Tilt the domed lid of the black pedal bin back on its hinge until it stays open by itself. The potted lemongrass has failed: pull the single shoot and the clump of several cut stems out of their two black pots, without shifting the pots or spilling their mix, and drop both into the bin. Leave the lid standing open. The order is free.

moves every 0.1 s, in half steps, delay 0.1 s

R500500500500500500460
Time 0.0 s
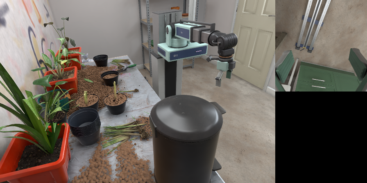C531 R611630465508600499578494563096e602576490

R497500495500498504460
R497498488502494508460
R494496475502488515460
R491492463505480523460
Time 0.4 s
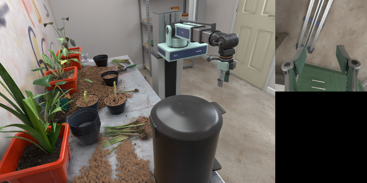C531 R611630463504600500576497565042e603575487

R486492454506476529460
R485490448508472533469
R484490447506472534500
R484490447507472535500
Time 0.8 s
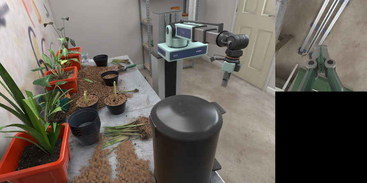C531 R608628455486599503565507576000e610574477

R484490447507472535500
R485490446507472535500
R485490446507472535500
R485490446506472534500
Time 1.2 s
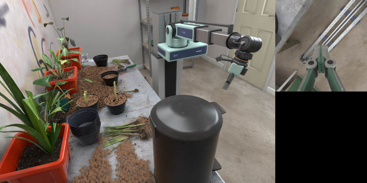C531 R605627445465594503548515586000e619575467

R485490446505470535500
R483490445506470534500
R484488444507472535500
R484488444507472535500
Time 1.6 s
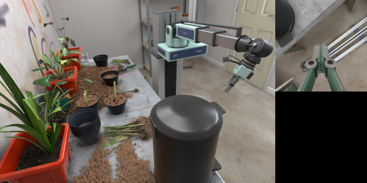C531 R603625436447585499529519594000e626578460

R487488445506472536500
R485488446505470535500
R485488446506470534500
R485490446507472535500
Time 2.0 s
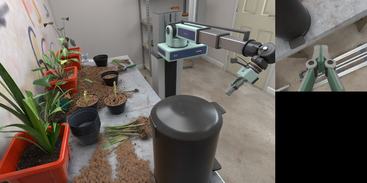C531 R600623426431572492508519598000e631582455

R487488445507472535500
R487488445507472535500
R486488443506470534500
R484490444506472534500
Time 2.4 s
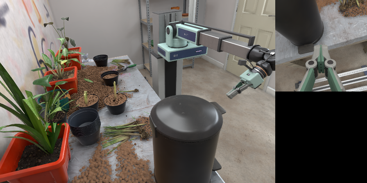C531 R598621416420557482488514598000e635588450

R486488443505472535500
R485488441505472535500
R473486430506472534500
R457484414507474531500
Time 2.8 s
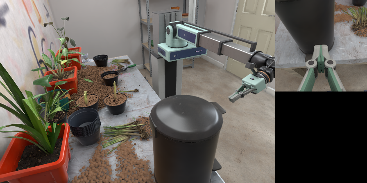C531 R595619406414541469469507595000e636594447

R442482404506480525500
R434484404502486515500
R439488420501492509500
R453492442
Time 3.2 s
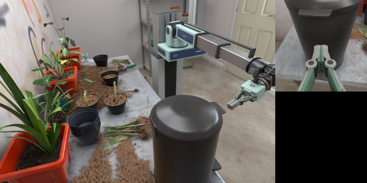C531 R584616390413531462460500592000e627597436

R470494467
R486496485
R494498494
hold
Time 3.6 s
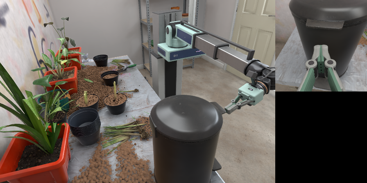C531 R580615386413531462460500591000e624596432

hold
R497500499
R484500496
R465500493
R452498490
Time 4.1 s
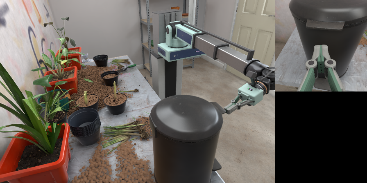C531 R579615385413531462460500591000e622596431

R451492488
R464480491
R479466496
R492454498
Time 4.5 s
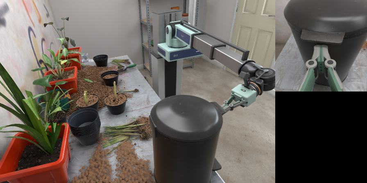C531 R571613383413531462460500591000e616594430

R496444500
R492426498501500497500
R485404498503500493500
R474384495504500488500
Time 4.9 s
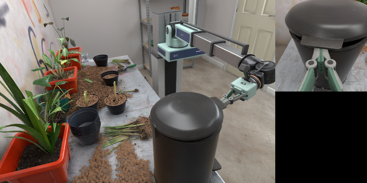C531 R570603383413532462459500591000e614582429

R463374492507500484500
R450374491508500483500
R441376487509500480500
R431382486509500480500
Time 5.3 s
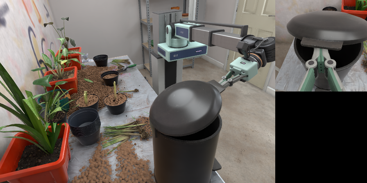C531 R564582382417541463460500591000e606558427

R420388484509500480500
R410398483507500481500
R401406481507500481500
R393416479507500481500
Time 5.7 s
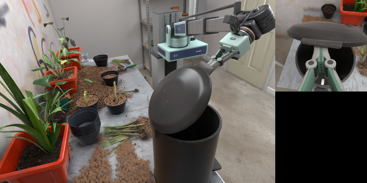C531 R550563379423553466459500591000e590536422

R387424476509500480500
R384438475509500480500
R384450475508500483500
R395464478507500484500
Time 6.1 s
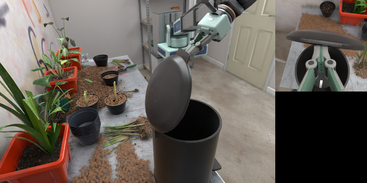C531 R530550375430564469460500591000e569520415

R409474481506500487500
R428484486505500490500
R443490488504500491500
R454496490503500493500
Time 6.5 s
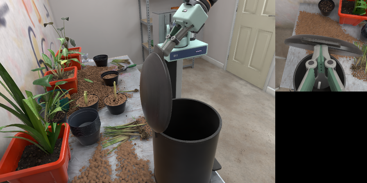C531 R515546372435570471459500591000e553514411

R460498492501500495500
R461498493502500496500
R467498492501500495500
R478498495
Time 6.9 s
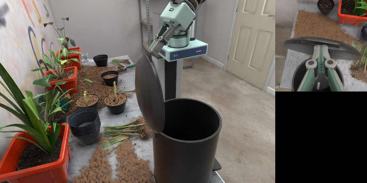C531 R508545370438573472459500591000e546512409

hold
hold
hold
R507500519500500500540
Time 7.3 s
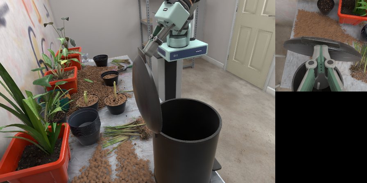C531 R506545370439574472459500591000e545511409

R513500541502498499500
R524502574
R530504599502496499500
R530510618501496497500
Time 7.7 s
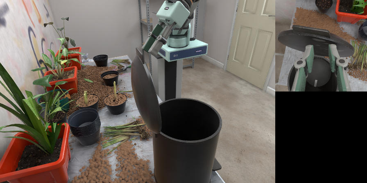C531 R509545380439574472458500591040e547512419

R524516628502496496500
R512530631502496496500
R500542627502496496500
R485554622502494496500
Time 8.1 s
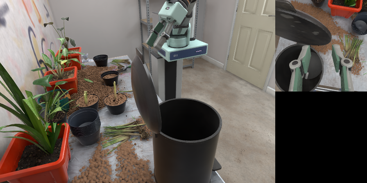C531 R512550402442576471456500590040e549516441

R475560616502494496500
R467568611502496496500
R461572608502496496500
R459574605502496496500
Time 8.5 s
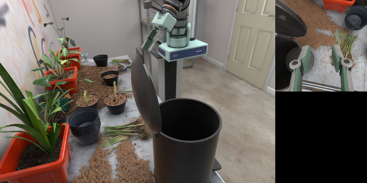C531 R507561422444577470453500588040e544526462

R456574604504494495500
R456574604
R456574604503496498500
R456574604503496498500
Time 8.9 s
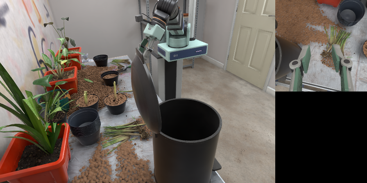C531 R499574440447579470450499587040e537537480

R458574603502494496500
R457572606502494496500
R457574606502494496500
R457574606502496496500
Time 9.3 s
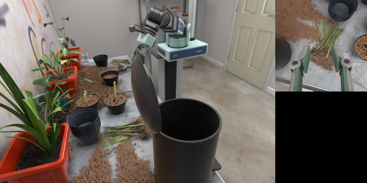C531 R492587458449581469447499585040e530548498

R458574603502496496500
R458574603502496496500
R456574604502496496500
R457574606502496496500
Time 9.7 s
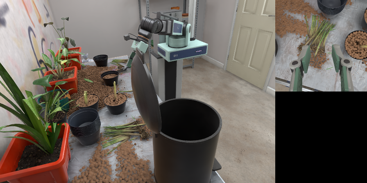C531 R484600476452582469445500583040e523559515

R457574606502496496500
R459574605503494498500
R456572604503494498500
R456574604505496497500
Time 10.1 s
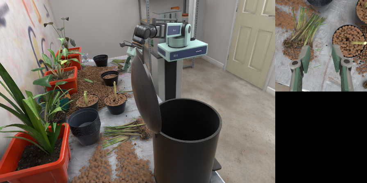C531 R477613494455583468442500581040e517569532

R455574603502496496500
R451578596502496496500
R445582590
R438582575503498498500
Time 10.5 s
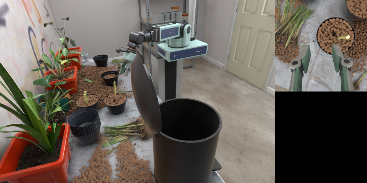C531 R468626511457585468440500580040e510580547

R439580561
R449564543
R463546527
R478526514500500500500
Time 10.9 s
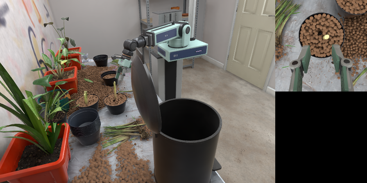C531 R459638520458585469440500580040e502589553

hold
hold
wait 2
R495512496500500500489
R488526491
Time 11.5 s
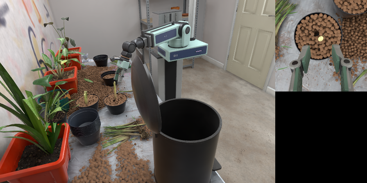C531 R457640521458585469440500580040e501590554

R479542485
R474552481
R472558477
R472556477
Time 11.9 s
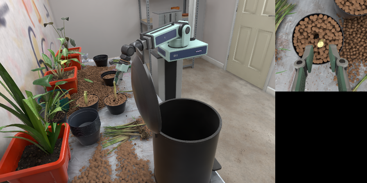C531 R454646519458585468439500580029e498595552

R477548481
R483536487
R490520492
hold
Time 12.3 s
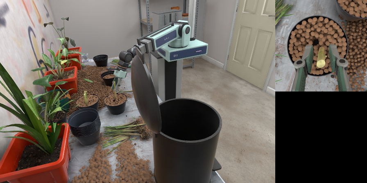C531 R450655515458585468439500580029e493603548

hold
hold
R500502500500500500480
hold
hold
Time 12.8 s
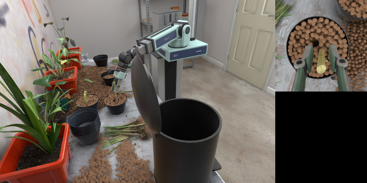C531 R450656515458585468439500580028e493603548

hold
hold
hold
hold
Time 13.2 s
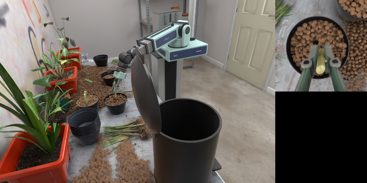C531 R450656515458585468439500580010e493603548

R500492500
R500482500
R501476502
R501474502
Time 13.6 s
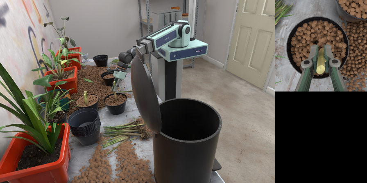C531 R450654515458585468439500580010e493601548

R500474500
R500474500
R502474499
R502474499
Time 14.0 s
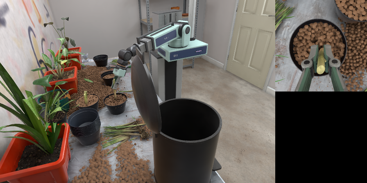C531 R450650515458585468439500580009e493598548

R501474497
R500476496
R500478496
R501476495
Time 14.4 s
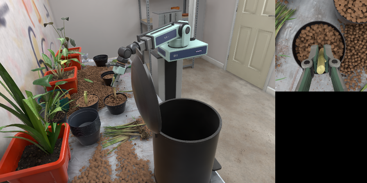C531 R450645514458585468439500580009e493595547

R501476495
R501476495
R501476497
R501476497
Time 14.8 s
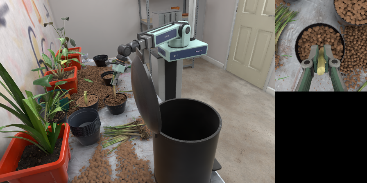C531 R450641513458585468439500580009e494591547

R501476497
R500476496
R501476497
R501476497
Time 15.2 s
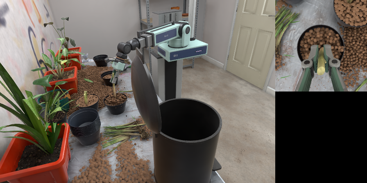C531 R450637513458585468439500580009e494588546

R500476500
R500476500
R500476500
R500476500
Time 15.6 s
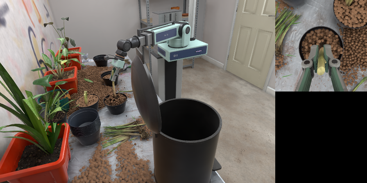C531 R450633513458585468439500580009e494584546

R500476500
R500478500
R500486500
hold
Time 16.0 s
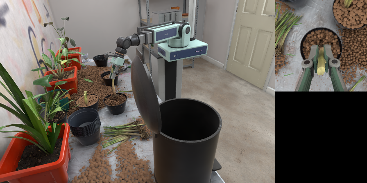C531 R450629513458585468439500580009e494581546

hold
hold
hold
hold
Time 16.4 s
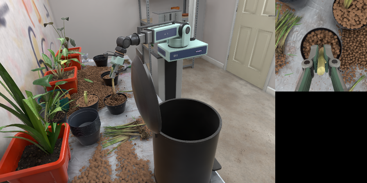C531 R450629513458585468439500580009e494581546

R493500500500500493497
R484502500501500486500
R469506500499500475500
R461508501499500468500
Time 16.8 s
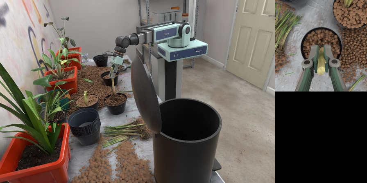C531 R449629513461587469440502580009e491581546

R453508500499500461500
R449508501500500458500
R451508500500500458500
R455506499499500461500
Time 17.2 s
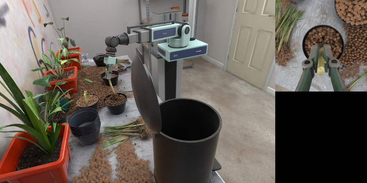C531 R441630513483593468442517580008e469578544

R465506500500500469500
R474504500501498478500
R486502499500500488500
hold
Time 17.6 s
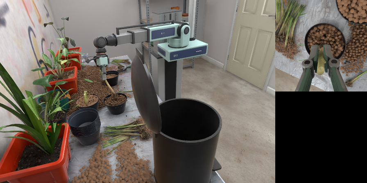C531 R435631513500595468445527579008e456579543

R500500500501500497500
hold
hold
hold
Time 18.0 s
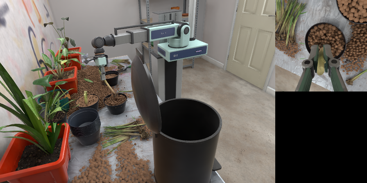C531 R434631513502595468446528580008e455579543

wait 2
R500500500498500501500
R503500505495502503500
R509502511490504506500
R514504519480504510500
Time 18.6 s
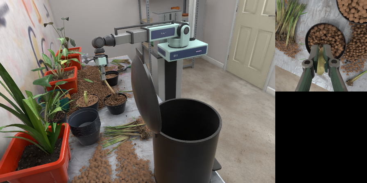C531 R435631513500594466446529579008e457579545

R518508526473506514500
R522510531467508515500
R525510534464508517500
R526510535465508519500
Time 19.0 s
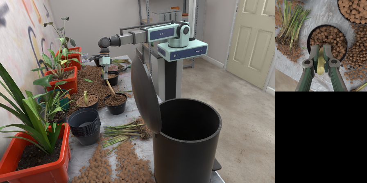C531 R438633518491586450446538575008e466584558

R525508537463508520500
R526508535465510519500
R524506535464510517500
R524506535465508516500
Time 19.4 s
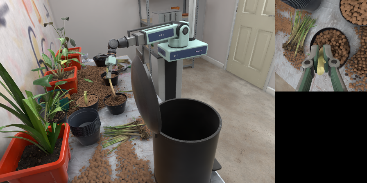C531 R443635524478572434445547569008e478592572

R522506531470508516500
R517506525478506514500
R512504516485504509500
R505502509491502505500
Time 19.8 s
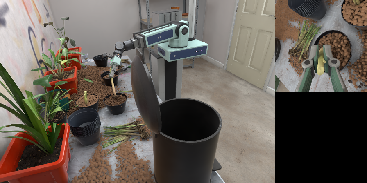C531 R446635529470558425444553563008e486599580

hold
hold
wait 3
R505486490505500501500
R511470479514500503500
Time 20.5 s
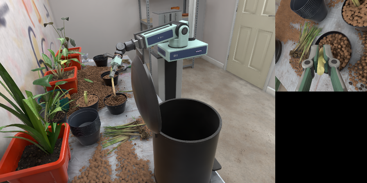C531 R446636529469557424443553563008e487599580

R519446462525500506500
R525428449534500510500
R529414440541500510500
R532408434542500512500
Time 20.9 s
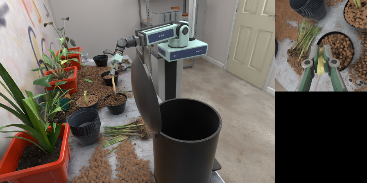C531 R449628524468565431442544569008e490590573

R537406426542498512500
R543406420538496512500
R550412413531494509500
R556420407523492507500
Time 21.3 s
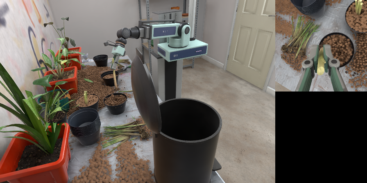C531 R456610510463579451438518577008e498567550

R562430401512488504500
R566438397507486503500
R569444394501484502500
R573448392498482501500
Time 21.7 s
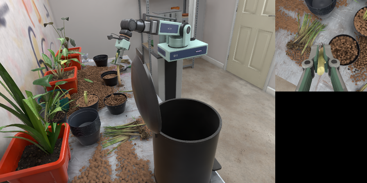C531 R467598493464582456433510574008e505556533

R573448392496482500500
R573448392495482499500
R573448392495482499500
R573448392495482499500
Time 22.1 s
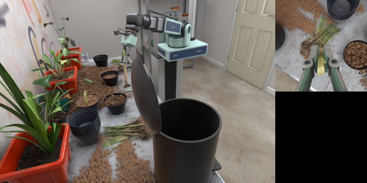C531 R480589474468581451426511566008e512549519

R573450392496482500500
R573450392496482500500
R573450392496482500500
R573450392495482499500
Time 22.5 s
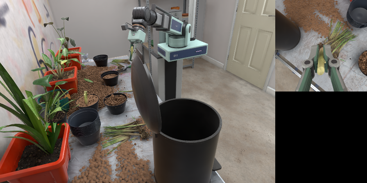C531 R492580455474580446419512558008e520542504

R574450394496482498500
R574448394497482499500
R573448392496482500500
R571450391496482500500
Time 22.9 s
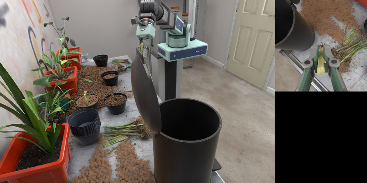C531 R505571437480579442414514549008e527534489

R570458389498482501500
R568464386500482500500
R566470382501484502500
R564476379502484503500
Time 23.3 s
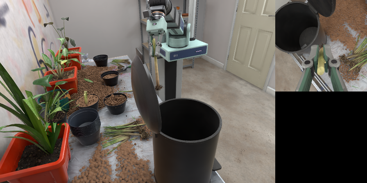C531 R517564417486579440409513539008e533527471

R560484376506484506500
R558494376508484505500
R555510375509486506500
R550528383509486506500
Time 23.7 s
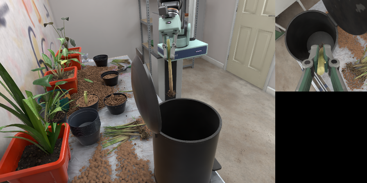C531 R527561396489580442405509531008e540524449

R543560398509486506500
R534590421509486506500
R521616450509488506500
R512628474508490505500
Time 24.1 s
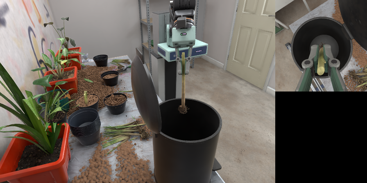C531 R535572379490583445403504524008e545534432

R505630492505492504500
R502622499504494502500
R501596502504494502500
R500568500
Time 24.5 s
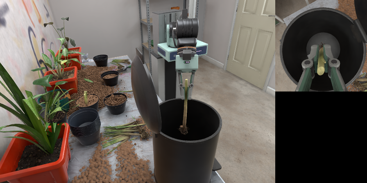C531 R536594377491585448402501519008e545552431

R500538500
hold
hold
hold
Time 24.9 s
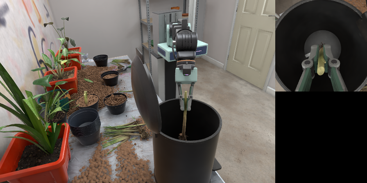C531 R536601377491585448402500518008e545556430

hold
R500500500500500500532
hold
hold
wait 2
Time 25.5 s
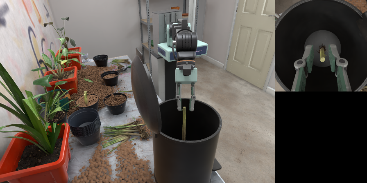C531 R536601377491585448402500518040e545556430

hold
hold
hold
hold
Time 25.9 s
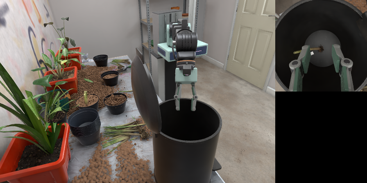C531 R536601377491585448402500518040e545556430

R493496519500500500496
R483492541
R469486573499498503500
R460482595
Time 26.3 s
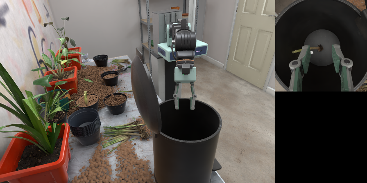C531 R534600380491585448402500518036e543556436

R451480612498496504500
R446482619498496504500
R440488621
R435494617499496503500
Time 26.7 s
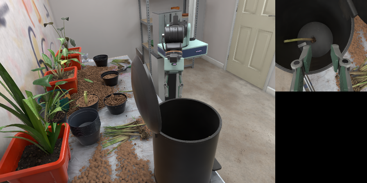C531 R526597400490584447401498515036e536554456

R429500614
R422506611499496503500
R419514608499498505500
R414520602499498505500
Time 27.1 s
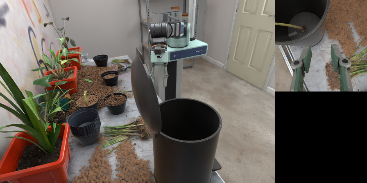C531 R513597419490584446401497513036e526555475

R411526596
R406532592499496503500
R405536591499496503500
R404538589
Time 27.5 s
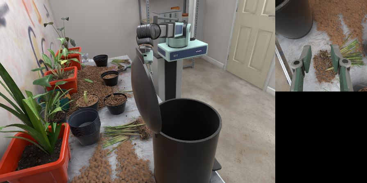C531 R498602436489583445401495512036e513560491

R404538589499498503500
R404538589499498503500
R404536589499498503500
R404538589500498504500
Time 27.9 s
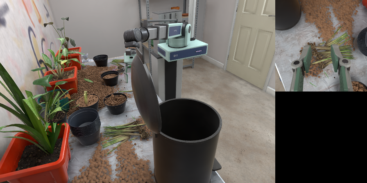C531 R481608452489582444401494510036e500566505

R404538589500498504500
R404538589498496504500
R404536589
R404538589499498503500
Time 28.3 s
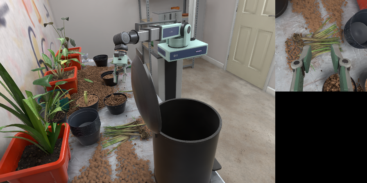C531 R464615467489582443401492508036e486572519

R404536589500498504500
R404538589500498504500
R404538589499498503500
R403536587499498503500
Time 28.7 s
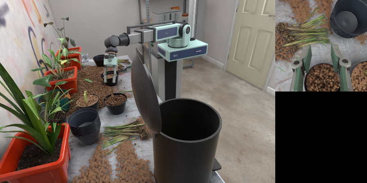C531 R448621483488581443401490507036e472578532

R404538589499498503500
R404538589499496503500
R404538589499498503500
R403540587499498503500
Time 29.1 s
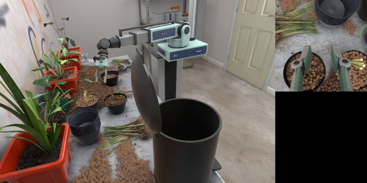C531 R431628498488580442401489505036e458583545

R401544579499498503500
R400552570500498504500
R403562552499498503500
R411568535
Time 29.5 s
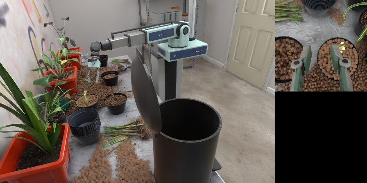C531 R414636511487580441401487504036e442591556

R432560518
R454546505
R475526501501500502500
hold
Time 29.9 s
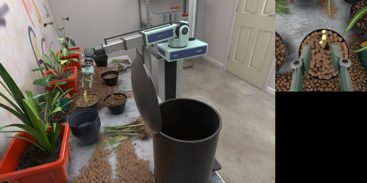C531 R402646515488580441401487503036e433599557

R497502499
hold
hold
R499512491500500500494
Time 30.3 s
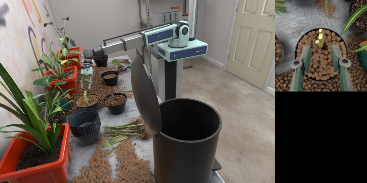C531 R402646515487580441401486503036e432599557

R497526483
R494540471
R493550465
R493554462501500497500
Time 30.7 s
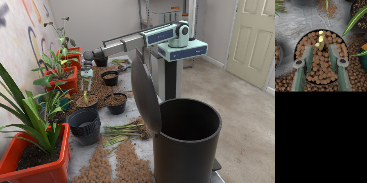C531 R401651511487580441401486503030e431604553

R493552462
R496544467
R497534476
R499520487
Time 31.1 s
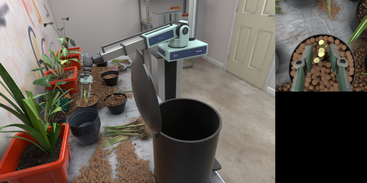C531 R400660505488580441401487503030e430611548

hold
hold
hold
R500500500500500500479
hold
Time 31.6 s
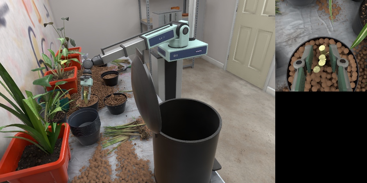C531 R400661504488580441401487503030e429612547

hold
hold
hold
hold
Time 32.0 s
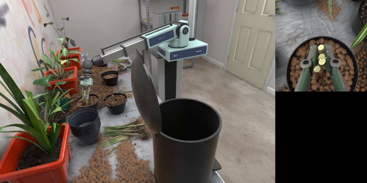C531 R400661504488580441401487503012e429612547

hold
hold
hold
R500492500
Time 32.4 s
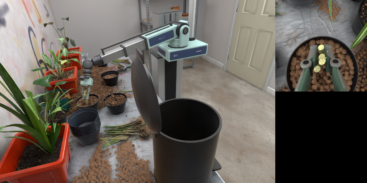C531 R400661504488580441401487503012e429612547

R500484500
R500476500
R500474500
R500474500
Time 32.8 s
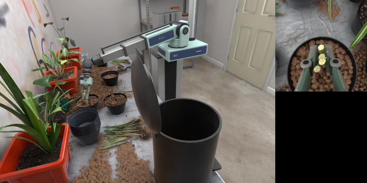C531 R400659504488580441401487503012e429609547

R499472503
R500474504
R501474506
R502476508
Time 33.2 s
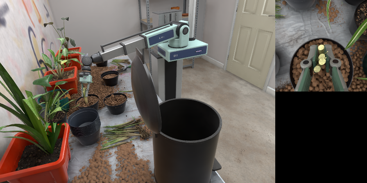C531 R400654504488580441401487503012e430605548

R502476508
R502476511
R502476511
R502476511
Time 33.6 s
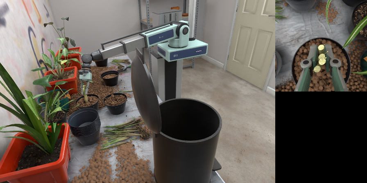C531 R400650506488580441401487503012e430602549

R504476510
R504478510
R504478510
R502476508
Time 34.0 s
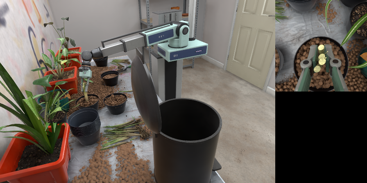C531 R401646507488580441401487503012e431599551

R501476506
R500476504
R500476504
R501476502
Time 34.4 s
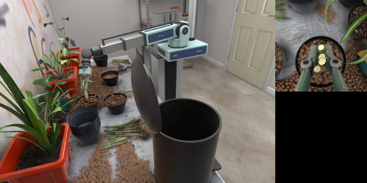C531 R401642509488580441401487503012e431595552

R500474500
R500474500
R500474500
R500476500
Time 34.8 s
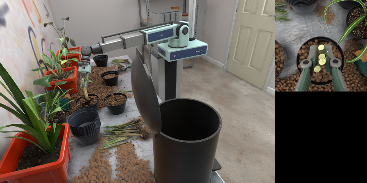C531 R401638509488580441401487503012e431591552

R500478500
hold
R500492500
hold
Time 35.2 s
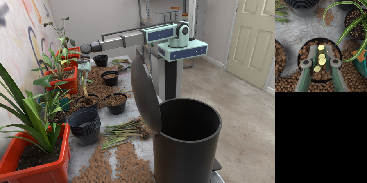C531 R401635509488580441401487503012e431589552

hold
hold
hold
hold
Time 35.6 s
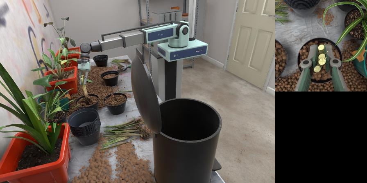C531 R401634509488580441401487503012e431589552

hold
hold
hold
hold
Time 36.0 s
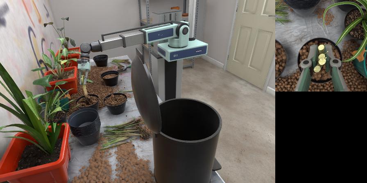C531 R401634509488580441401487503012e431589552

hold
hold
hold
hold
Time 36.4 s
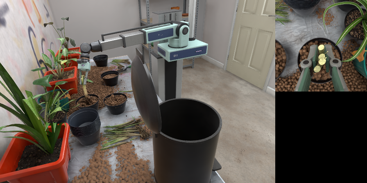C531 R401635509488580441401487503012e431589552

hold
hold
hold
hold
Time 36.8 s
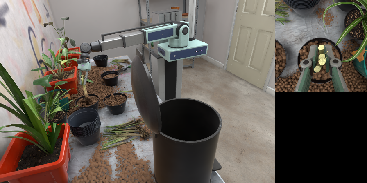C531 R401634509488580441401487503012e431589552

hold
hold
hold
hold
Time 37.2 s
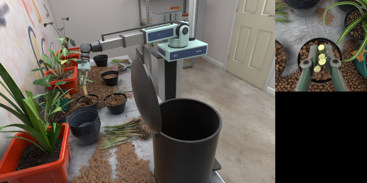C531 R401634509488580441401487503012e431589552

hold
hold
hold
hold
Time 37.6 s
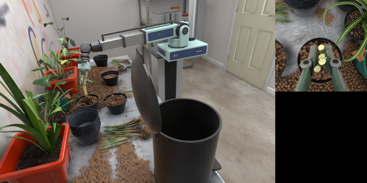C531 R401634509488580441401487503012e431589552

hold
hold
hold
hold
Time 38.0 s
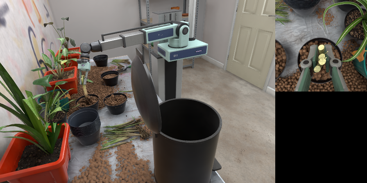C531 R401634509488580441401487503012e431589552

hold
hold
hold
hold
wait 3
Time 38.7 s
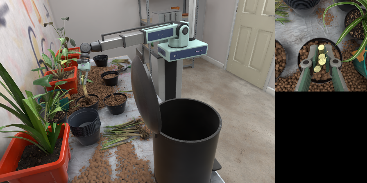C531 R401634509488580441401487503012e431589552

hold
hold
hold
hold
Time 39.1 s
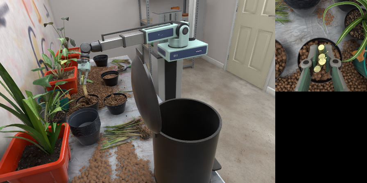C531 R401634509488580441401487503012e431589552

hold
hold
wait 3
R502500499501500502500
R504502495505500504500
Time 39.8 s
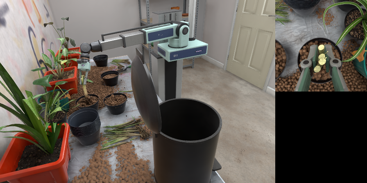C531 R401635509488580441401487503012e431589552

R508506490510500508500
R514510484517500516500
R520514479522500521500
R525516475527500526500
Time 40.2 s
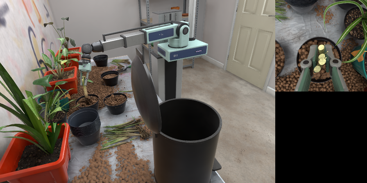C531 R403636506482583448402479501012e436588547

R527518472529500529500
R527520472532500530500
R527518472532500530500
R526516473529500529500
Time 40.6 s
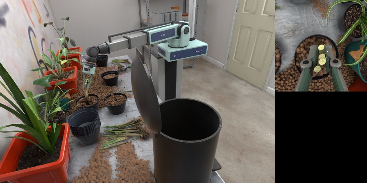C531 R408639502467587464407463496012e448589535

R522514475526500527500
R518512480520500521500
R513508487516500514500
R507504493
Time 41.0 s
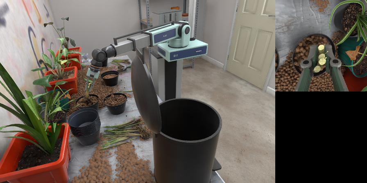C531 R411642498455586475413452490012e457592526

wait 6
R500500500
hold
hold
hold
hold
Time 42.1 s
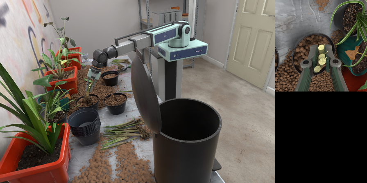C531 R412642497454586477413451489012e458592525

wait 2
R512484493499500498500
R527466486495500496500
R547440474490500492500
R564422463488500488500
R577412450487500487500
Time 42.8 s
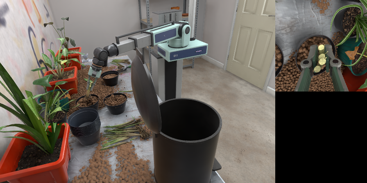C531 R417635495457586474412454491012e462584524

R586410445487500487500
R589414439485500488500
R591418435489500490500
R594426431490498492500
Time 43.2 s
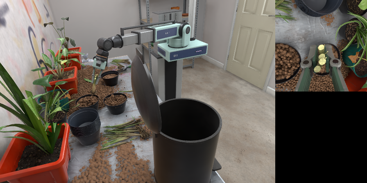C531 R429622486463587468409459494012e470574521

R596432427493498493500
R599436423493498493500
R597438422494500494500
R599442421494500494500
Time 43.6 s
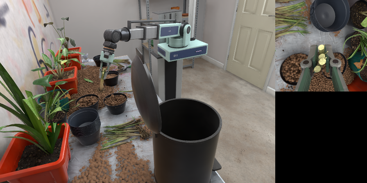C531 R448608472468587463407464496012e485561510

R597442422492500495500
R599442421494498494500
R599442421494498494500
R599442421494498494500
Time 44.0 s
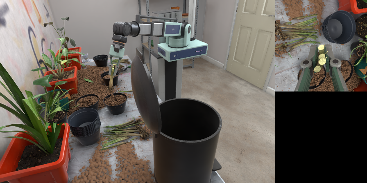C531 R465598458470587460406466497012e498553499

R599442423494500494500
R599442423495500496500
R597442422495500496500
R599440421494498494500
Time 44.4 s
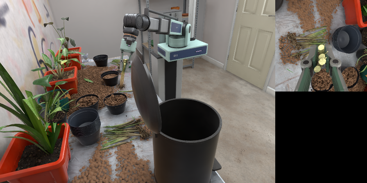C531 R482588445473586458405469498012e511544489

R599442421494498494500
R597440422494498494500
R597442422494498494500
R597444417494500494500
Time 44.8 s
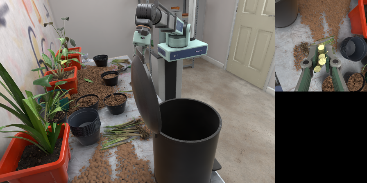C531 R500577431476586455404472498012e524535477

R594450412494500494500
R590458403494500494500
R584466395491498494500
R577474388491498494500
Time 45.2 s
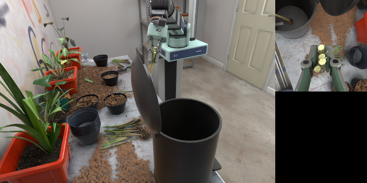C531 R516569416479585452403475499012e536529463

R569482383491498494500
R563494377492498491500
R558508376492500491500
R550534383490500492500
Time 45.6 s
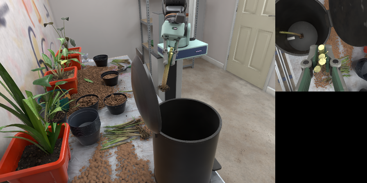C531 R528566395483583448402479499012e543527446

R544562396490500492500
R531594425491498494500
R518616454493498493500
R511626479494500494500
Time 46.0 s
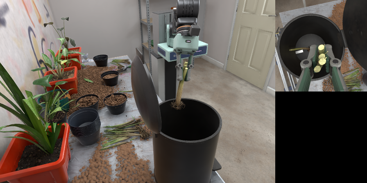C531 R535578378486581444401484500012e547540434

R505622492494500494500
R502598499
R498568501
R501536502
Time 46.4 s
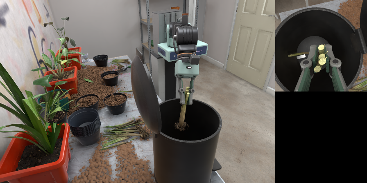C531 R536598376489580441401487501012e546557434

R501516502
hold
hold
hold
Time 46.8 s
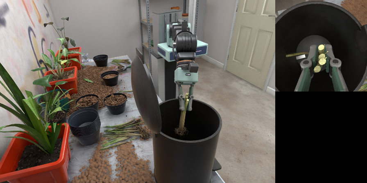C531 R536601376489580441401487500012e546559434

hold
R500500500499500498528
hold
hold
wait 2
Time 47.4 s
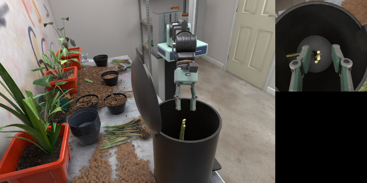C531 R536601376490580441401487501040e546559434

hold
hold
hold
hold
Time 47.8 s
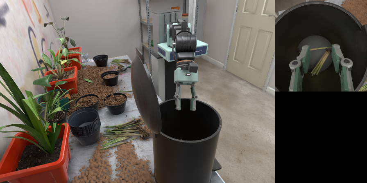C531 R536601376490580441401487501040e546559434

R504488510
R508472521
R516452537
R521436550
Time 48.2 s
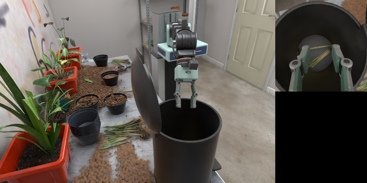C531 R537597379490580441401487501040e547556437

R526424562
R526416566
R525418564
R523428556
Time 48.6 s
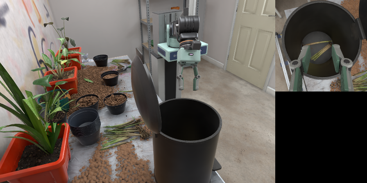C531 R541583390490580441401487500040e551544448

R517444543
R512462530
R506478517
hold
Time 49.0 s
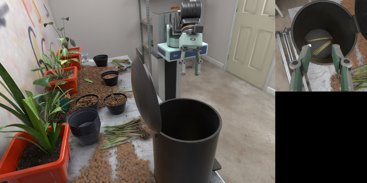C531 R544575397490580441401487501040e553537454

hold
hold
hold
hold
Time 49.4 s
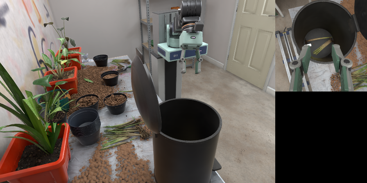C531 R544575397490580441401487501040e554537454

hold
hold
hold
hold
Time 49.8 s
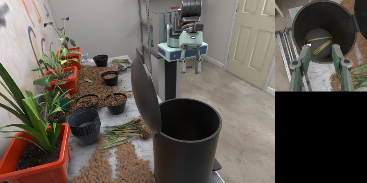C531 R544575397490580441401487500040e554537454

hold
hold
hold
hold
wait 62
done
